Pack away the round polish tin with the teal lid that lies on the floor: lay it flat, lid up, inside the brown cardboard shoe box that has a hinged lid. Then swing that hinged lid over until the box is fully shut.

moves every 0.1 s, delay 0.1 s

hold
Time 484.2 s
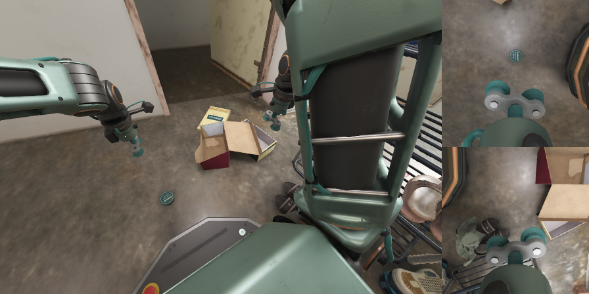C551 R545590348493600502461495592040e521494289 L435599329501600505541504409040e424507258

hold
hold
hold
hold
hold
L500500500
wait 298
L485500498500496500500
L469500496500493500500
L462500494500492500500
L463500493500491500500
L463500492500491500500
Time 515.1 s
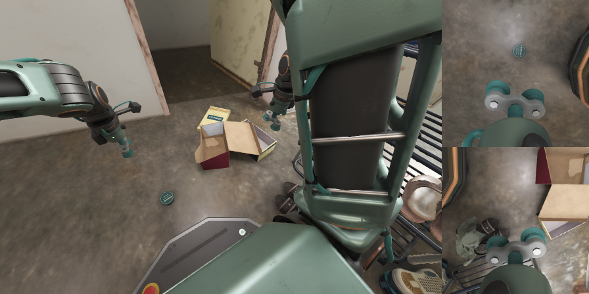C551 R545590348493600502461495592040e521494289 L425599327501600505548504412040e420508256

L465500491500492500500
L479500494
L492500498500498501500
hold
L500500500500500500500
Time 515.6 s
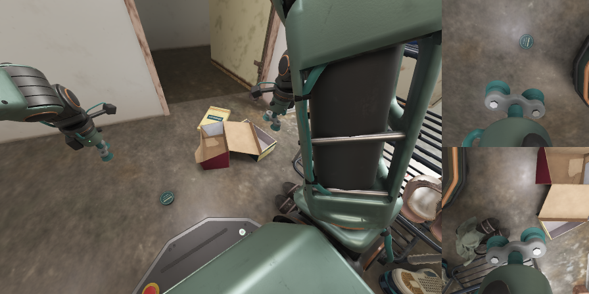C551 R545590348493600502461495592040e521494289 L411599324500600505557504418040e413508253

hold
hold
hold
hold
R500502500 L501501500
R500508500e500508500 L501507500e501507500
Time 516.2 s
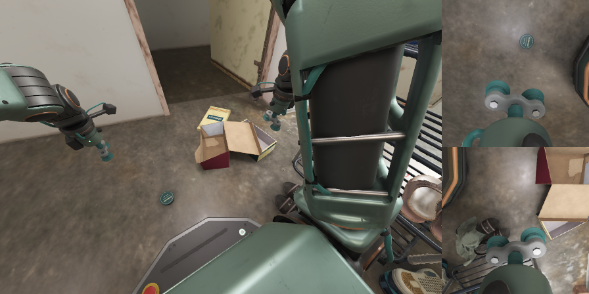C551 R545590348493600502461495592040e521494289 L411599324500600505557504418040e413508253

R500515500e500516499 L500515500e501515500
R500518500e500519498 L499519500e501519500
R500513500e500515498 L500514500e501515500
R500506500 Le500507500
hold
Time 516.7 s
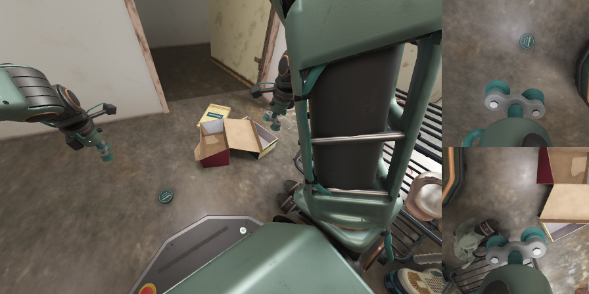C551 R545590348493600502461495592040e521494289 L411599324500600505557504418040e413508253

L500500500
hold
hold
hold
hold
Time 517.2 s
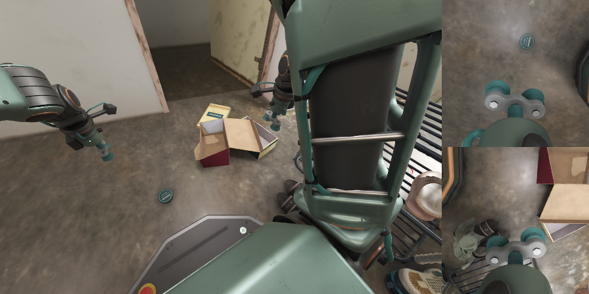C551 R545590348493600502461495592040e520494289 L411599324500600505557504418040e413508253

hold
hold
R499502501
R496506505500499498500
R492514511500498496500e495506511
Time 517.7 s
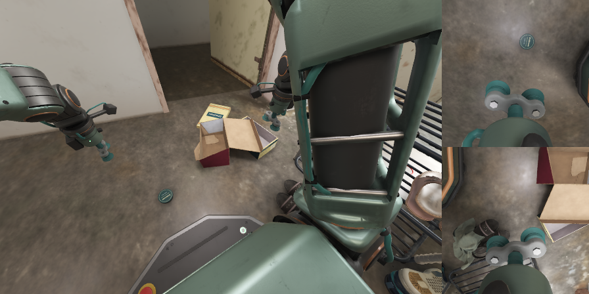C551 R544590348493600502461495592040e520495289 L411599324500600505557504418040e413508253

R487522517500496494500e494509517
R482530522500495493500e490514523
R474539525501493493500e486519528
R465549525502492494500e484524531
R455558524503490495500e483529534
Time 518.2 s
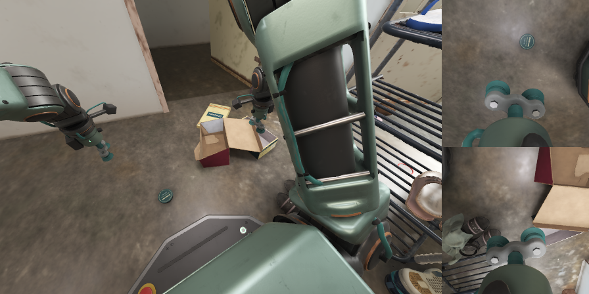C551 R535606359504600502452500588040e516501299 L411599324500600505557504418040e413508253

R446566520504489496500e482534535
R436571512504489499500e482538535
R427575502504490503500e482543534
R420576491505491507500e483547533
R417572480504493510500e485549529
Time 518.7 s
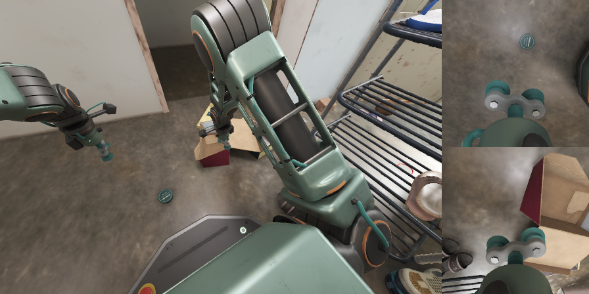C551 R502643365506599509437497577040e506520318 L411599324500600505557504418040e413508253

R415565471503496513500e488551526
R417556465503499515500e490551522
R422545463503503515500e492551519
R429534463501505515500e495548516
R439525466500507514500e497544512
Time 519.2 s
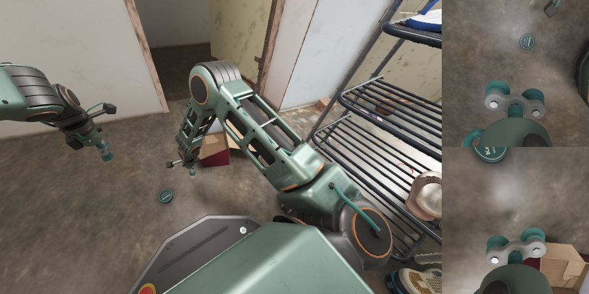C551 R460673348483598513438479575040e499547331 L411599324500600505557504418040e413508253

R449517471500509513500e498541509
R459512477500509511500e500536507
R468508482500508508500e501530505
R477504487500507506500e501522503
R484502492499506505500e501515502
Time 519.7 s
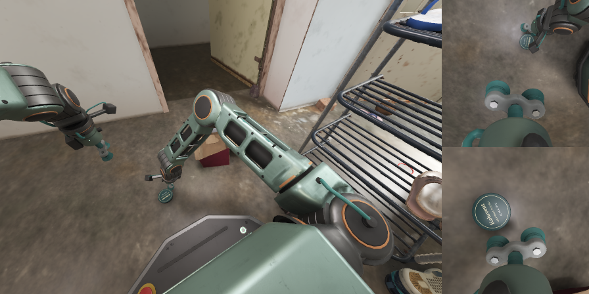C551 R437680335467593516454469584040e498567335 L411599324500600505557504418040e413508253

R491502496e500510501
R496501498500501501500e500504500
Re499502500
hold
hold
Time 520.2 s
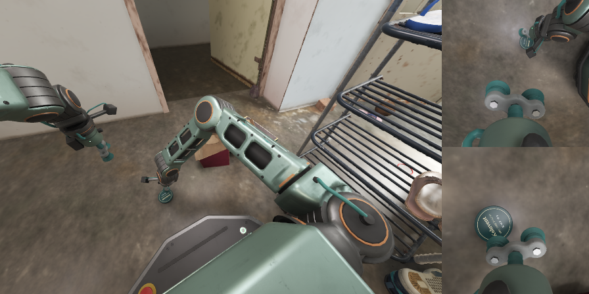C551 R434682333465592517459468586040e498572336 L411600324500600505557504418040e413508253

hold
hold
hold
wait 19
R492515501497501494500
R484529502494501489460
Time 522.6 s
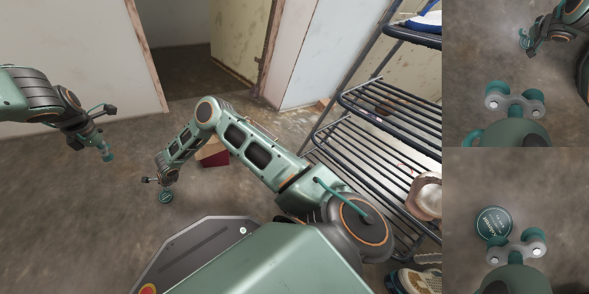C551 R434682333465592517459468586040e498572336 L411600324500600505557504418040e413508253

R485532501493500488500
R491527501495500489500
R495523500496500492500
R497519499497500494500
R499515500
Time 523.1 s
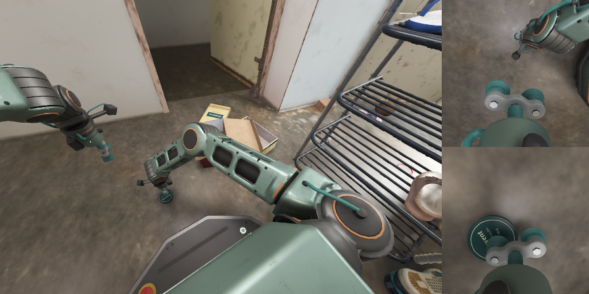C551 R428696334483598508455485588000e488588325 L411600324500600505557504418040e413508253

R500511500
R501507500
hold
hold
R500501500
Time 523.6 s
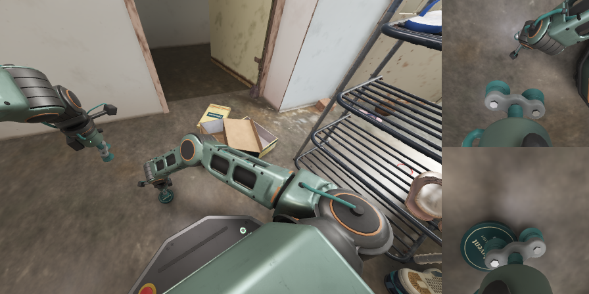C551 R427700334487599505454490588000e486593321 L411600324500600505557504418040e413508253

R501489500504501504500
R501474502506501507500
R504458506508500510500
R506454507509500511500
R504468505506500509500
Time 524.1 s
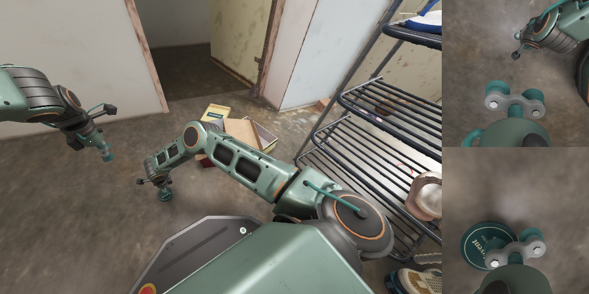C551 R428691334480598510456483588000e490582328 L411600324500600505557504418040e413508253

R501487502
hold
hold
hold
hold
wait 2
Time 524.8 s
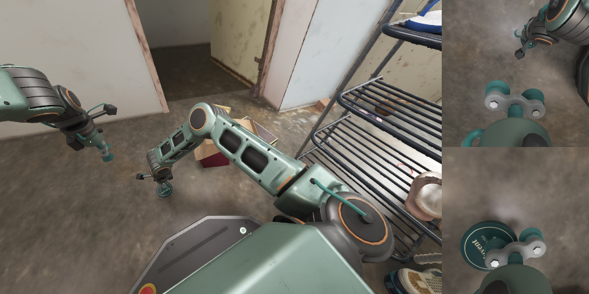C551 R430682336474596512457477587000e494574332 L411600324500600505557504418040e413508253

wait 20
R504480506507499505500
R510461513510497509500
R518458522511497509500
R526468530511497506500
R530478535510497502500
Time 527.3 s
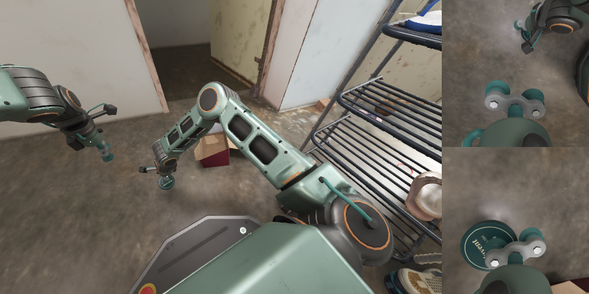C551 R435669342465591521456464583000e501563337 L411600324500600505557504418040e413508253

R533484539509497499500
R534491540508498497500
R535495541508498497500
R535498541508497496500
R535500541507497496500
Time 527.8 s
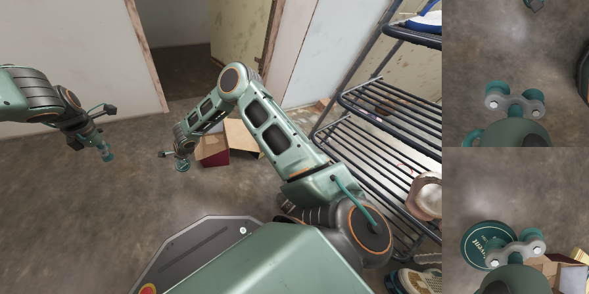C551 R453663362468590529450458575000e515554344 L411600324500600505557504418040e413508253

R535500541507498496500
R535500541507498497500
R535500541506497497500
R535500540504496496500
R535501540499496495500
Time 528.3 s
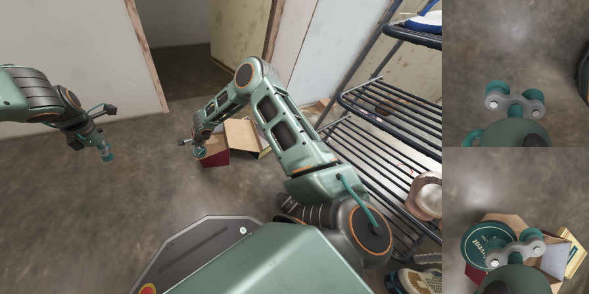C551 R471663384475590535442457569000e525552348 L411600324500600505557504418040e413508253

R534503540493496494500
R532512538490495495500
R529522534488495496500
R522534525487495497500
R514543517487495498500
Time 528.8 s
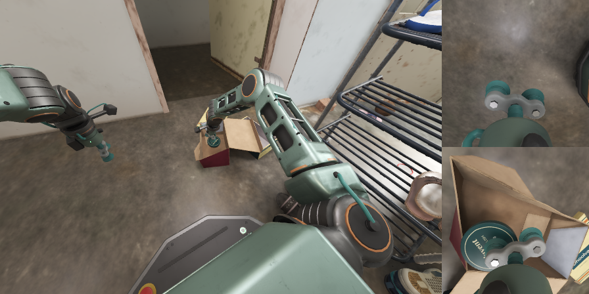C551 R488670403484598515432478570000e531561351 L411600324500600505557504418040e413508253

R506547508491496499500
R501545503496498500500
R500536502500499501500
R500529502
R499522502
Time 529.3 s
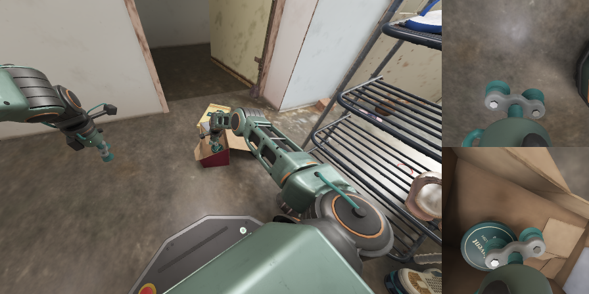C551 R490692406488599499427492568000e525590349 L411600324500600505557504418040e413508253

R499518502
R500514502
R499511501502500503530
R499507501
R499504502
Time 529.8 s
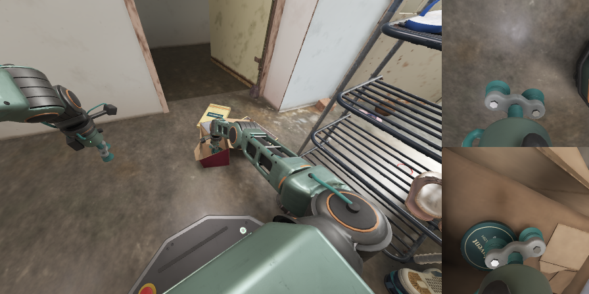C551 R490700406488599500428491568000e524602345 L411600324500600505557504418040e413508253

hold
hold
hold
hold
hold
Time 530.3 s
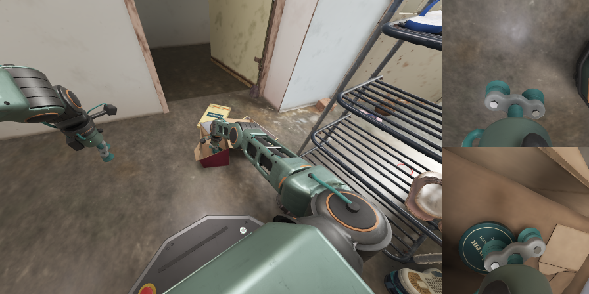C551 R490700406486599501428489568040e524602345 L411600324500600505557504418040e413508253

hold
hold
hold
hold
hold
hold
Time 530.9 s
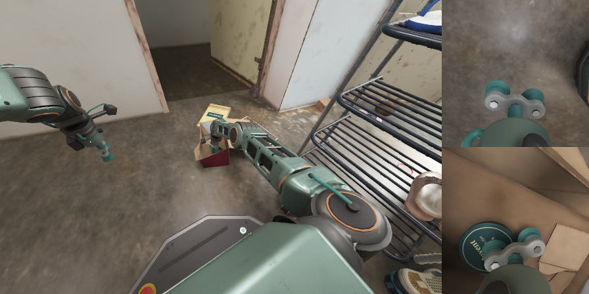C551 R490700406486599501428489568040e524602345 L411600324500600505557504418040e413508253

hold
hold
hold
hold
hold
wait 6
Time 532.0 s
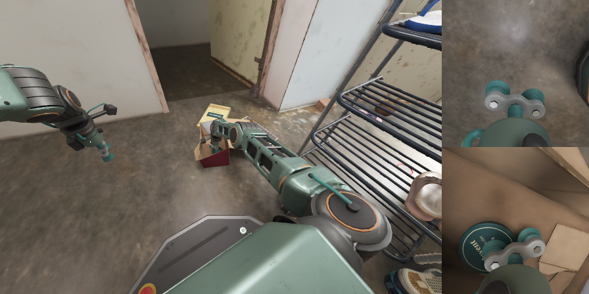C551 R490700406486599501428489568040e524602345 L411600324500600505557504418040e413508253

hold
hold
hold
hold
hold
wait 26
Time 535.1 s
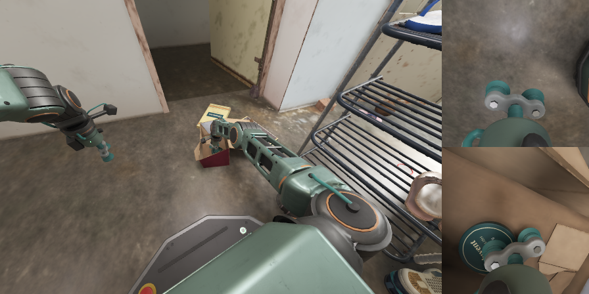C551 R490700406486599501428489568040e524602345 L411600324500600505557504418040e413508253

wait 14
R500485500501501500500
R500469500504502501500
R501459501509505503500
R502460499513508505500
R506465496515510506500
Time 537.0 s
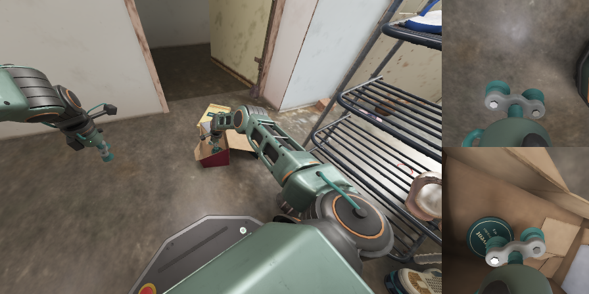C551 R490690406484598508431483570040e528585351 L411600324500600505557504418040e413508253

R510470491515509506500
R515476487515509506500
R519480485515510506500
R523485483515510506500
R526487481515509506500
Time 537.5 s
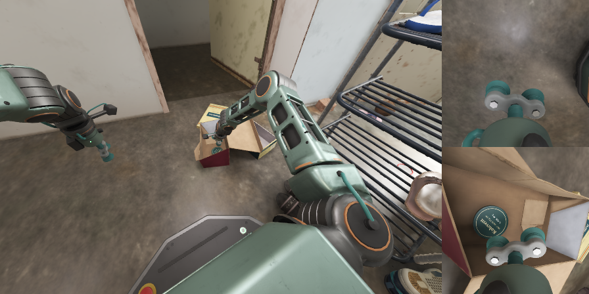C551 R497675402477589539447455572040e544563354 L411600324500600505557504418040e413508253

R527490481516509506500e523491499
R527493481516510506500
R528497480516510506500
R529498480516510506500
R528501481516509506500
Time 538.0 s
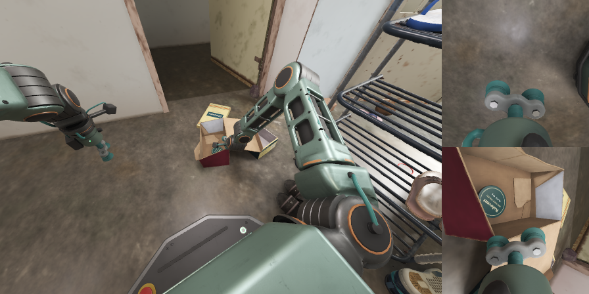C551 R511669391477571566466430563040e556559354 L411599324500600505557504418040e413508253

R529504481516509506500
R529507482516510506500
R530509483516510506500
R530512484517510506500
R528515487517509506500
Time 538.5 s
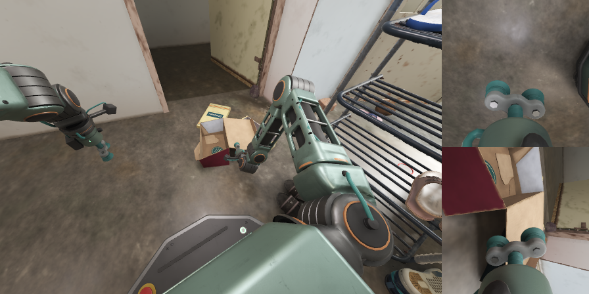C551 R527671381484547587485412545040e554568355 L411599324500600505557504418040e413508253

R526521492516510507500
R522523499516510506500
R514520508512507504500
R506515514507504503500
R501508511504502502500
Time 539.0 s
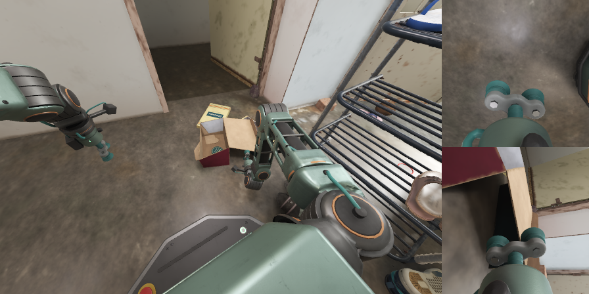C551 R539681379496521598501402521040e546590353 L411599324500600505557504418040e413508253

R501503504501501500500
R500500501
hold
hold
hold
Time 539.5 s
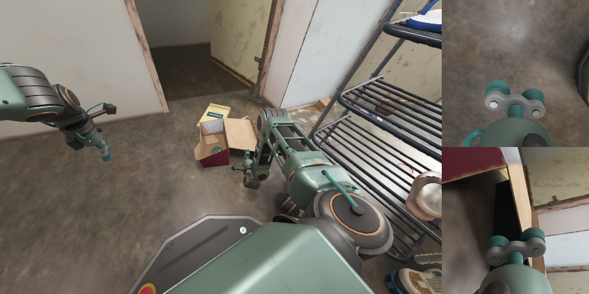C551 R539683382498518598502402518040e548593353 L411599324500600505557504418040e413508253

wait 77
R499499501
R498497509
R496495517
R496496518
R497498516
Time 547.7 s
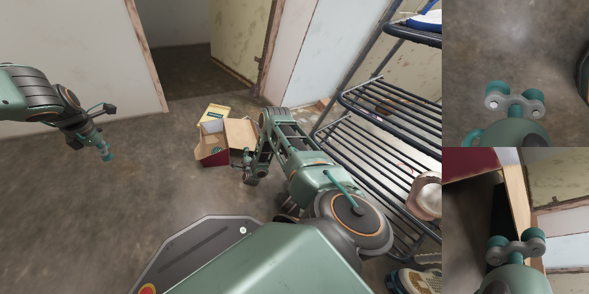C551 R538681387498518598502402518040e549592353 L411599324500600505557504418040e413508253

R498500513
R499500510
R499500505
hold
hold
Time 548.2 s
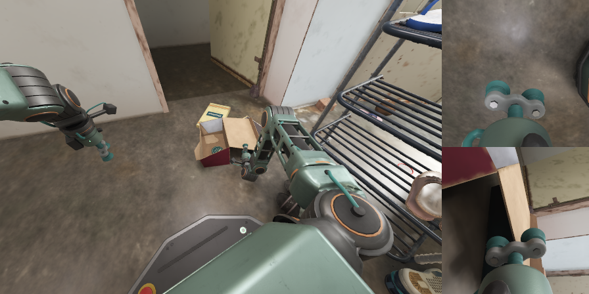C551 R537681392498518598502402518040e552591354 L411599324500600505557504418040e413508253

hold
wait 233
R502501496502497500500
R506502493505493500500
R518504492507490500500
R527505493508488501500
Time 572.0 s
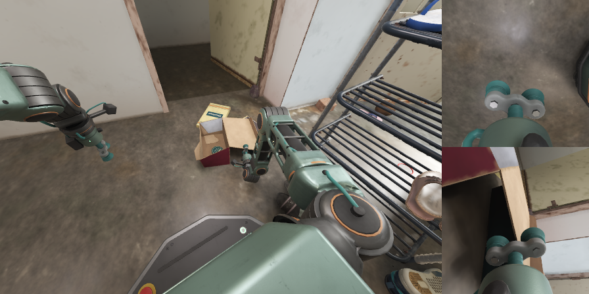C551 R539682391493515599502401515040e546593353 L411599324500600505557504418040e413508253

R523504496506490501500
R514502500504494501500
R508501504
R503500505
hold
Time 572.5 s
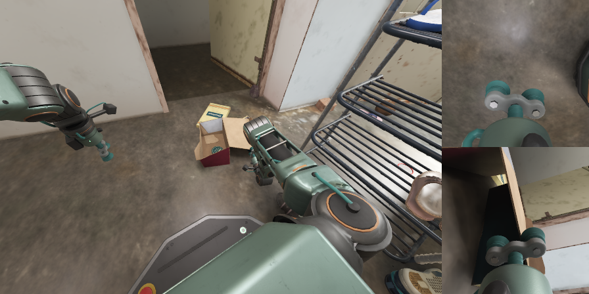C551 R548684390478506597501400506040e537601349 L411599324500600505557504418040e413508253

R500500501
hold
hold
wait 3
R500497501502500497500
R500493502503500495500
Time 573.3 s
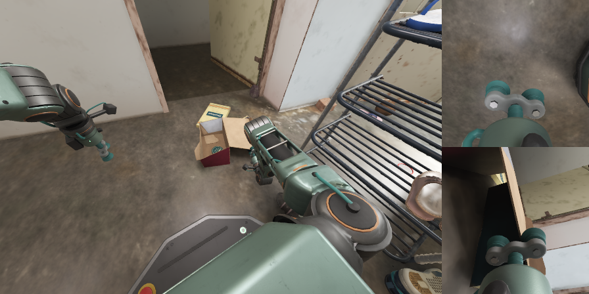C551 R548684390479505598501400506040e537601349 L411599324500600505557504418040e413508253

R500489502505500492500
R500486502507500489500
R499484501509499487500
R497482502510499485500
R496481502511498484500
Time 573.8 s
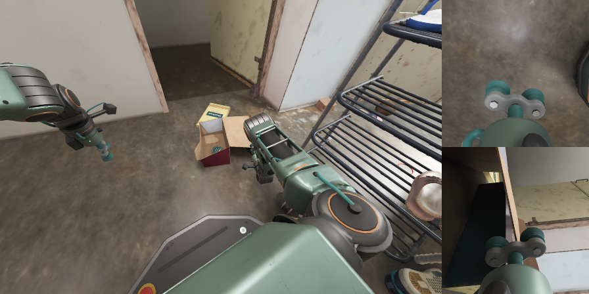C551 R548677391478497597482402493040e536598350 L411599324500600505557504418040e413508253

R495481501511498484500
R493480500510497483500
R492480500508497483500
R491481499507498482500
R489481499506499482500
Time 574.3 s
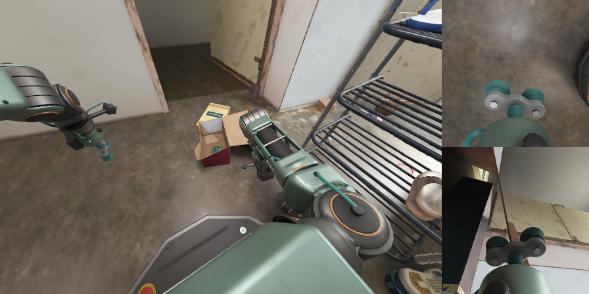C551 R545667392471488595454415475040e532594350 L411599324500600505557504418040e413508253

R488482499504500481500
R487482499503500481500
R486484498503500481500
R485485498503500481500
R483486498503500481500
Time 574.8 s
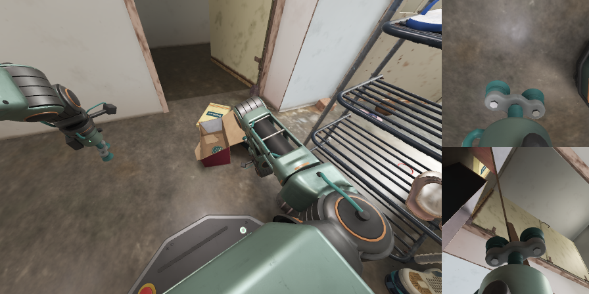C551 R538657391467492594428438469040e527583351 L411599324500600505557504418040e413508253

R482487498503501481500
R482489497502502481500
R482490497501503481500
R482492498501505482500
R482493498501506482500
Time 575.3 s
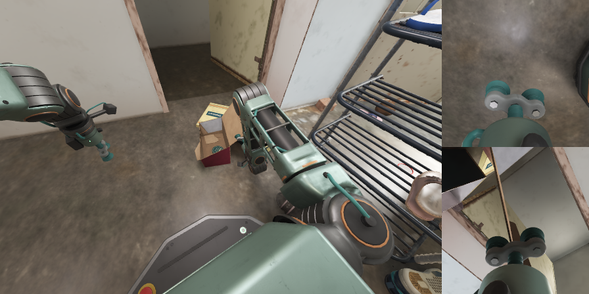C551 R528651389468500595410468470040e525570350 L411599324500600505557504418040e413508253

R482495497501507483500
R483496497501506484500
R485497498501506486500
R488497499502504488500
R494498500501502493500
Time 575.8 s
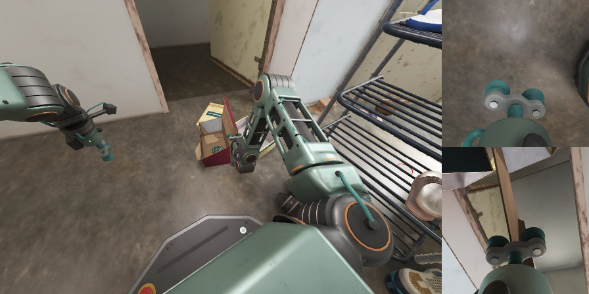C551 R519649388481506598402496481040e541564354 L411599324500600505557504418040e413508253

R498499500
hold
hold
R500500500
hold
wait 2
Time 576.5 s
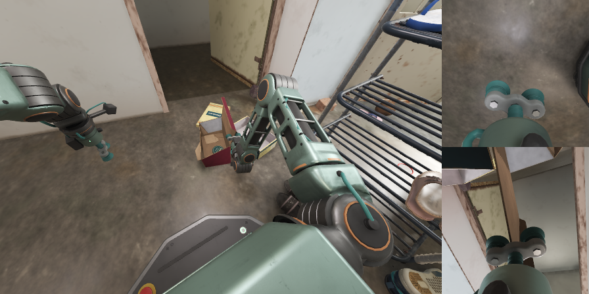C551 R518649388482506598402500482040e544565354 L411599324500600505557504418040e413508253

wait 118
R495500500501502495500
R489501499502505490500
R484502498503506487500
R482503498503506485500
R481503498504507484500
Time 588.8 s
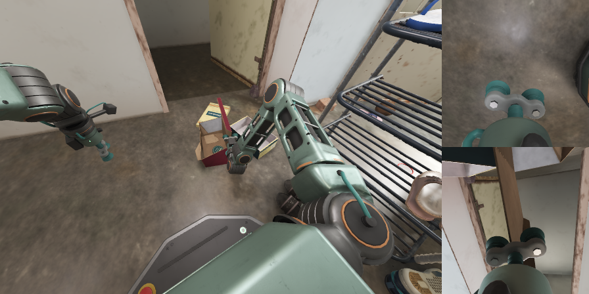C551 R513650387489505599402515489040e550570355 L411599324500600505557504418040e413508253

R482505498505507484500
R482506498505506483500
R482507497505504484500
R482509497504502484500
R483510497504500483500
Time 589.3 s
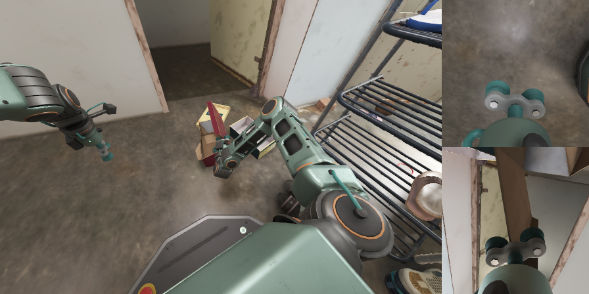C551 R503653386501497600410544502040e551585355 L411599324500600505557504418040e413508253

R484511497503499484500
R485512497503500484500
R486513497503500483500
R486514498503500483500
R487515498503500483500
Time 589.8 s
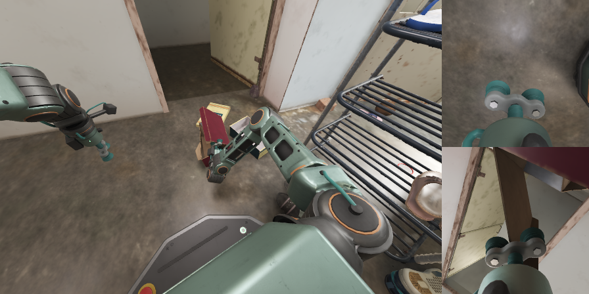C551 R495659384498491600428569505040e542594352 L411599324500600505557504418040e413508253

R488516498503500482500
R490517498503500482500
R491517498503500483500
R493515499503500486500
R495511499502500489500
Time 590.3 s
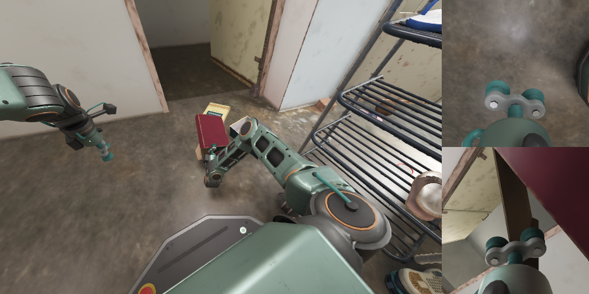C551 R489668383495485599453588511040e534603348 L411599324500600505557504418040e413508253

R498506498
R500502497500500498500
R501500496
R501499495
R501499494
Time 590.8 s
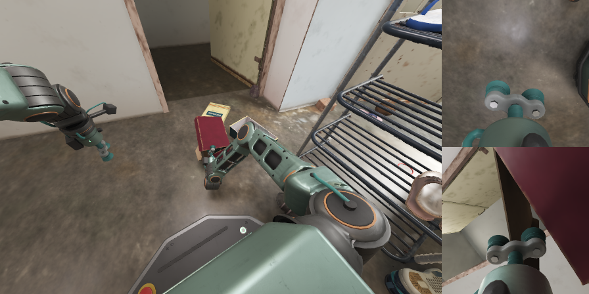C551 R489670382493484599460591512040e532606346 L411599324500600505557504418040e413508253

R501500494
R501500496
R501500498
hold
hold
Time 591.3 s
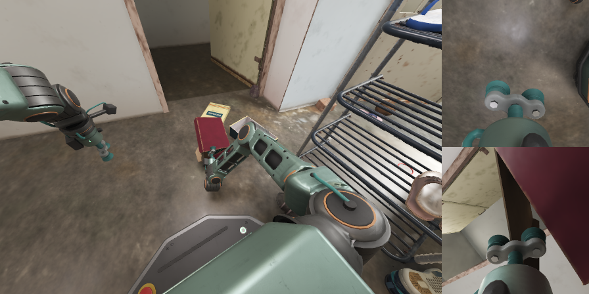C551 R489670380493484599460591512040e532606346 L411599324500600505557504418040e413508253

hold
hold
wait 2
R501492493494495498500
R502484487489491497500
R502476488487489496500
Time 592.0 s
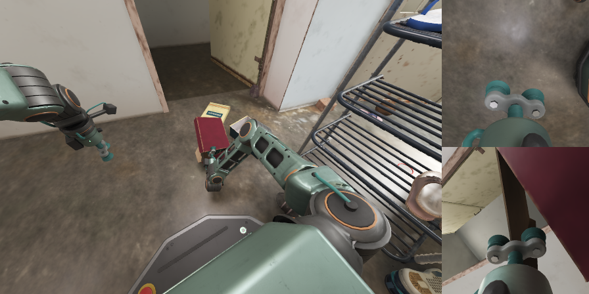C551 R490668378489490599461592505040e533604348 L411599324500600505557504418040e413508253

R501473492485488496500
R500471497485489496500
R500470499485489496500
R499470500486488496500
R499471500486488496500
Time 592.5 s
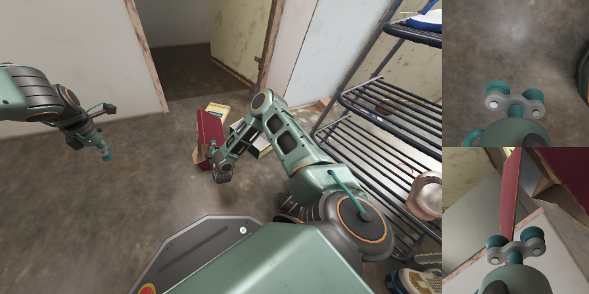C551 R490654375468518593470591472040e541579354 L411599324500600505557504418040e413508253

R498474500487490496500
R499478501488491496500
R500482502490493497500e426438452
R501486504495497498500e458466467
hold
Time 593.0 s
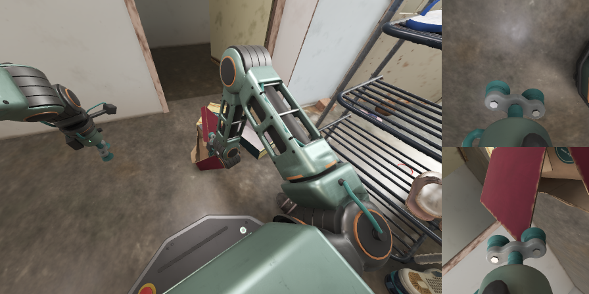C551 R490642375455538581483585450040e516542340 L411599324500600505557504418040e413508253

L500500500
R499499500
hold
hold
hold
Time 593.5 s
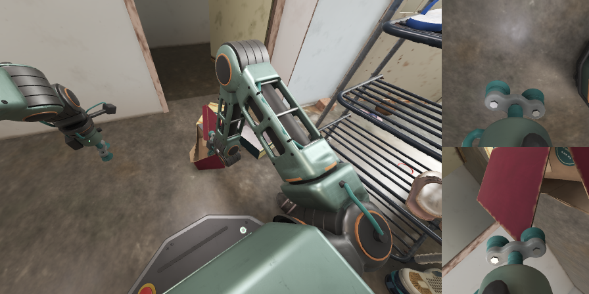C551 R490641375456539581483585450040e514539337 L411599324500600505557504418040e413508253

hold
hold
hold
hold
hold
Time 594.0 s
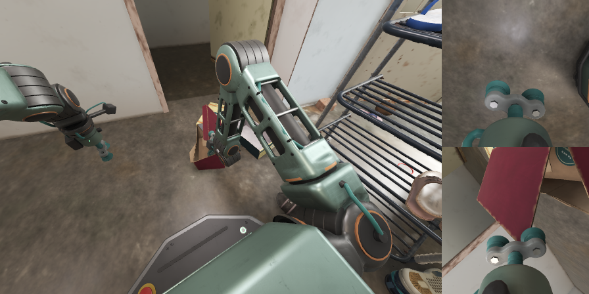C551 R490641375456539581483585450040e514539337 L411599324500600505557504418040e413508253

hold
hold
hold
hold
hold
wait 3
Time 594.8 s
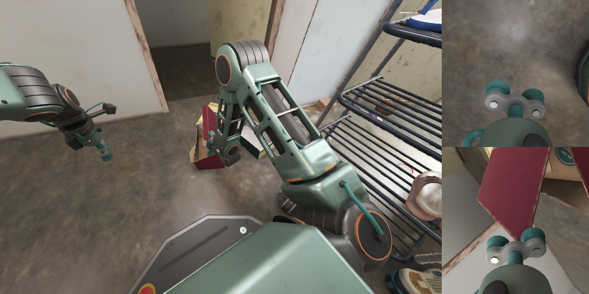C551 R490641375456539581483585450040e514539337 L411599324500600505557504418040e413508253

hold
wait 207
R494504499500500496500
R488508499501500491500
R482512499501500486500
R478514499501500482500
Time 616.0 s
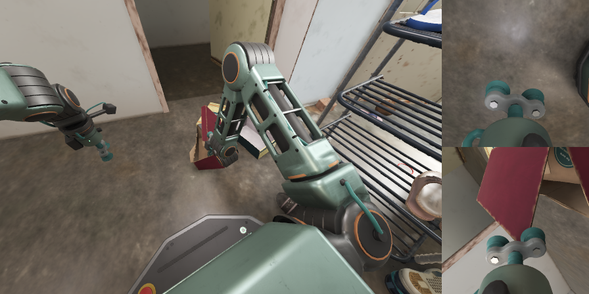C551 R488643375458541581488586450040e519542341 L411599324500600505557504418040e413508253

R478516499502500481500
R479519498502500481500
R479521497502501481500e467526490
R480522498502501481500
R483524498502500480500
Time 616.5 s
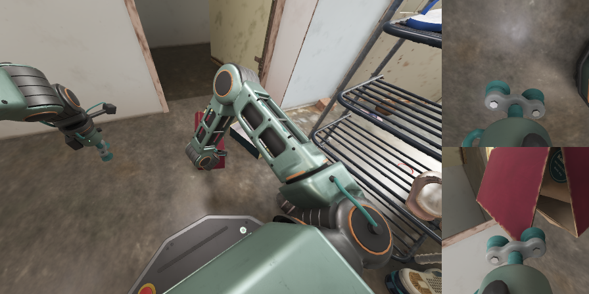C551 R476652374473550582518586453040e511555341 L411599324500600505557504418040e413508253

R485526498502500480500
R487526499502500481500
R488525499501500483500
R491521499501500485500
R494518499501500488500
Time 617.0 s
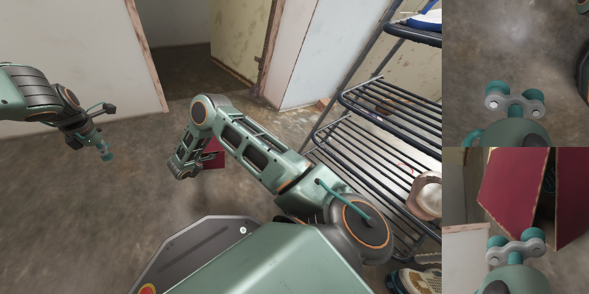C551 R468666373492553584547577456040e495569333 L411599324500600505557504418040e413508253

R497510499501500493500
hold
hold
hold
hold
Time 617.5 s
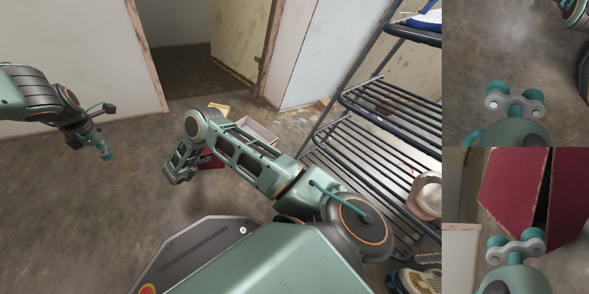C551 R467671373498553585555571457040e491575329 L411599324500600505557504418040e413508253

hold
hold
hold
hold
hold
hold
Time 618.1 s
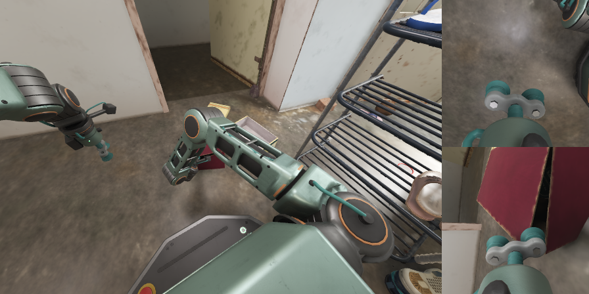C551 R467671373498553585555571457040e491575329 L411599324500600505557504418040e413508253

hold
hold
hold
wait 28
R501500494
R501500488
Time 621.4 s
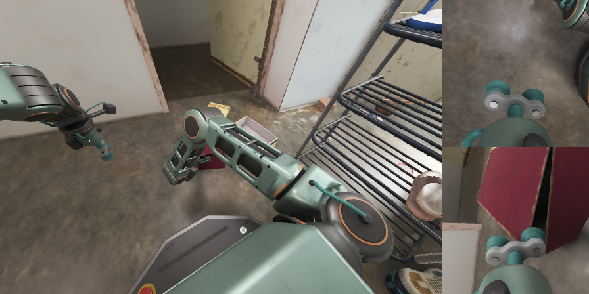C551 R467671373498553585555571457040e491575329 L411599324500600505557504418040e413508253

R501500490
hold
hold
hold
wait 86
R500495496498498500500e505493505
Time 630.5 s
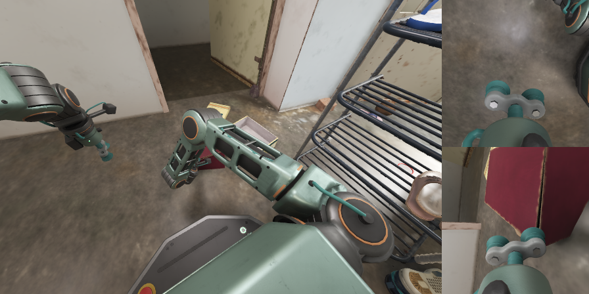C551 R467671370498553585555571457040e490575328 L411599324500600505557504418040e413508253

R500489492495496500500
R501480490493493499500
R501474488491491499500
R501466489490490499500
R501460490489490499500
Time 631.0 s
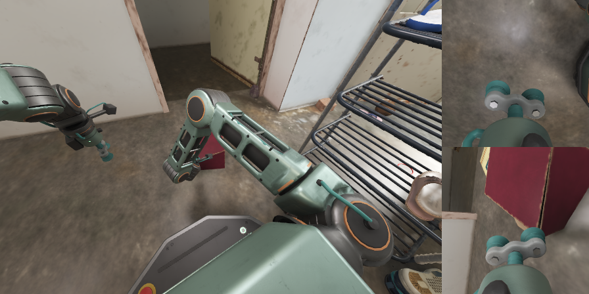C551 R468662365490562578561566456040e495563332 L411599324500600505557504418040e413508253

R501460493490490498500e532452508
R500466496492492498500e530462506
R500480499495495499500
R500492500
hold
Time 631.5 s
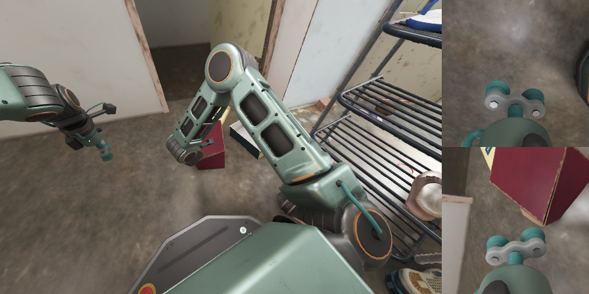C551 R468646362481572567568558456040e509541335 L411599324500600505557504418040e413508253

hold
hold
R500500500
hold
hold
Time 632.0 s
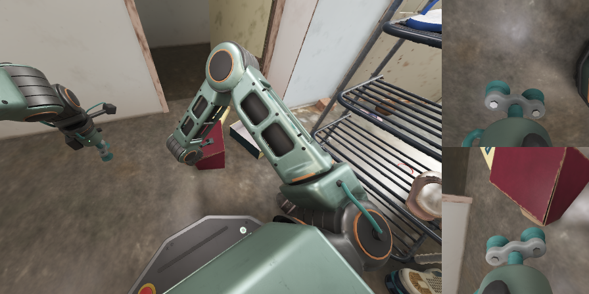C551 R468646362481572567568558456040e509541335 L411599324500600505557504418040e413508253

hold
hold
hold
hold
hold
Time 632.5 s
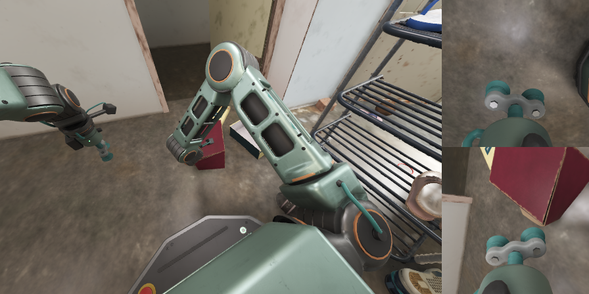C551 R468646362482572567568558456040e509541335 L411599324500600505557504418040e413508253

hold
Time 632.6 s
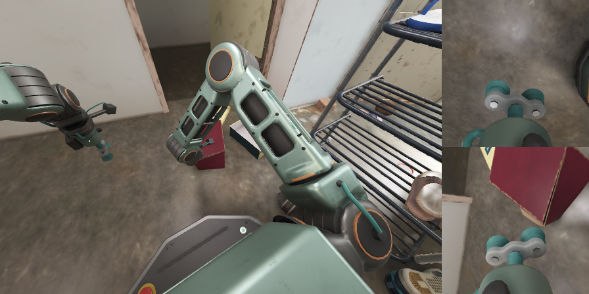C551 R468646362482572567568558456040e509541335 L411599324500600505557504418040e413508253

hold
hold
hold
hold
hold
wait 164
done
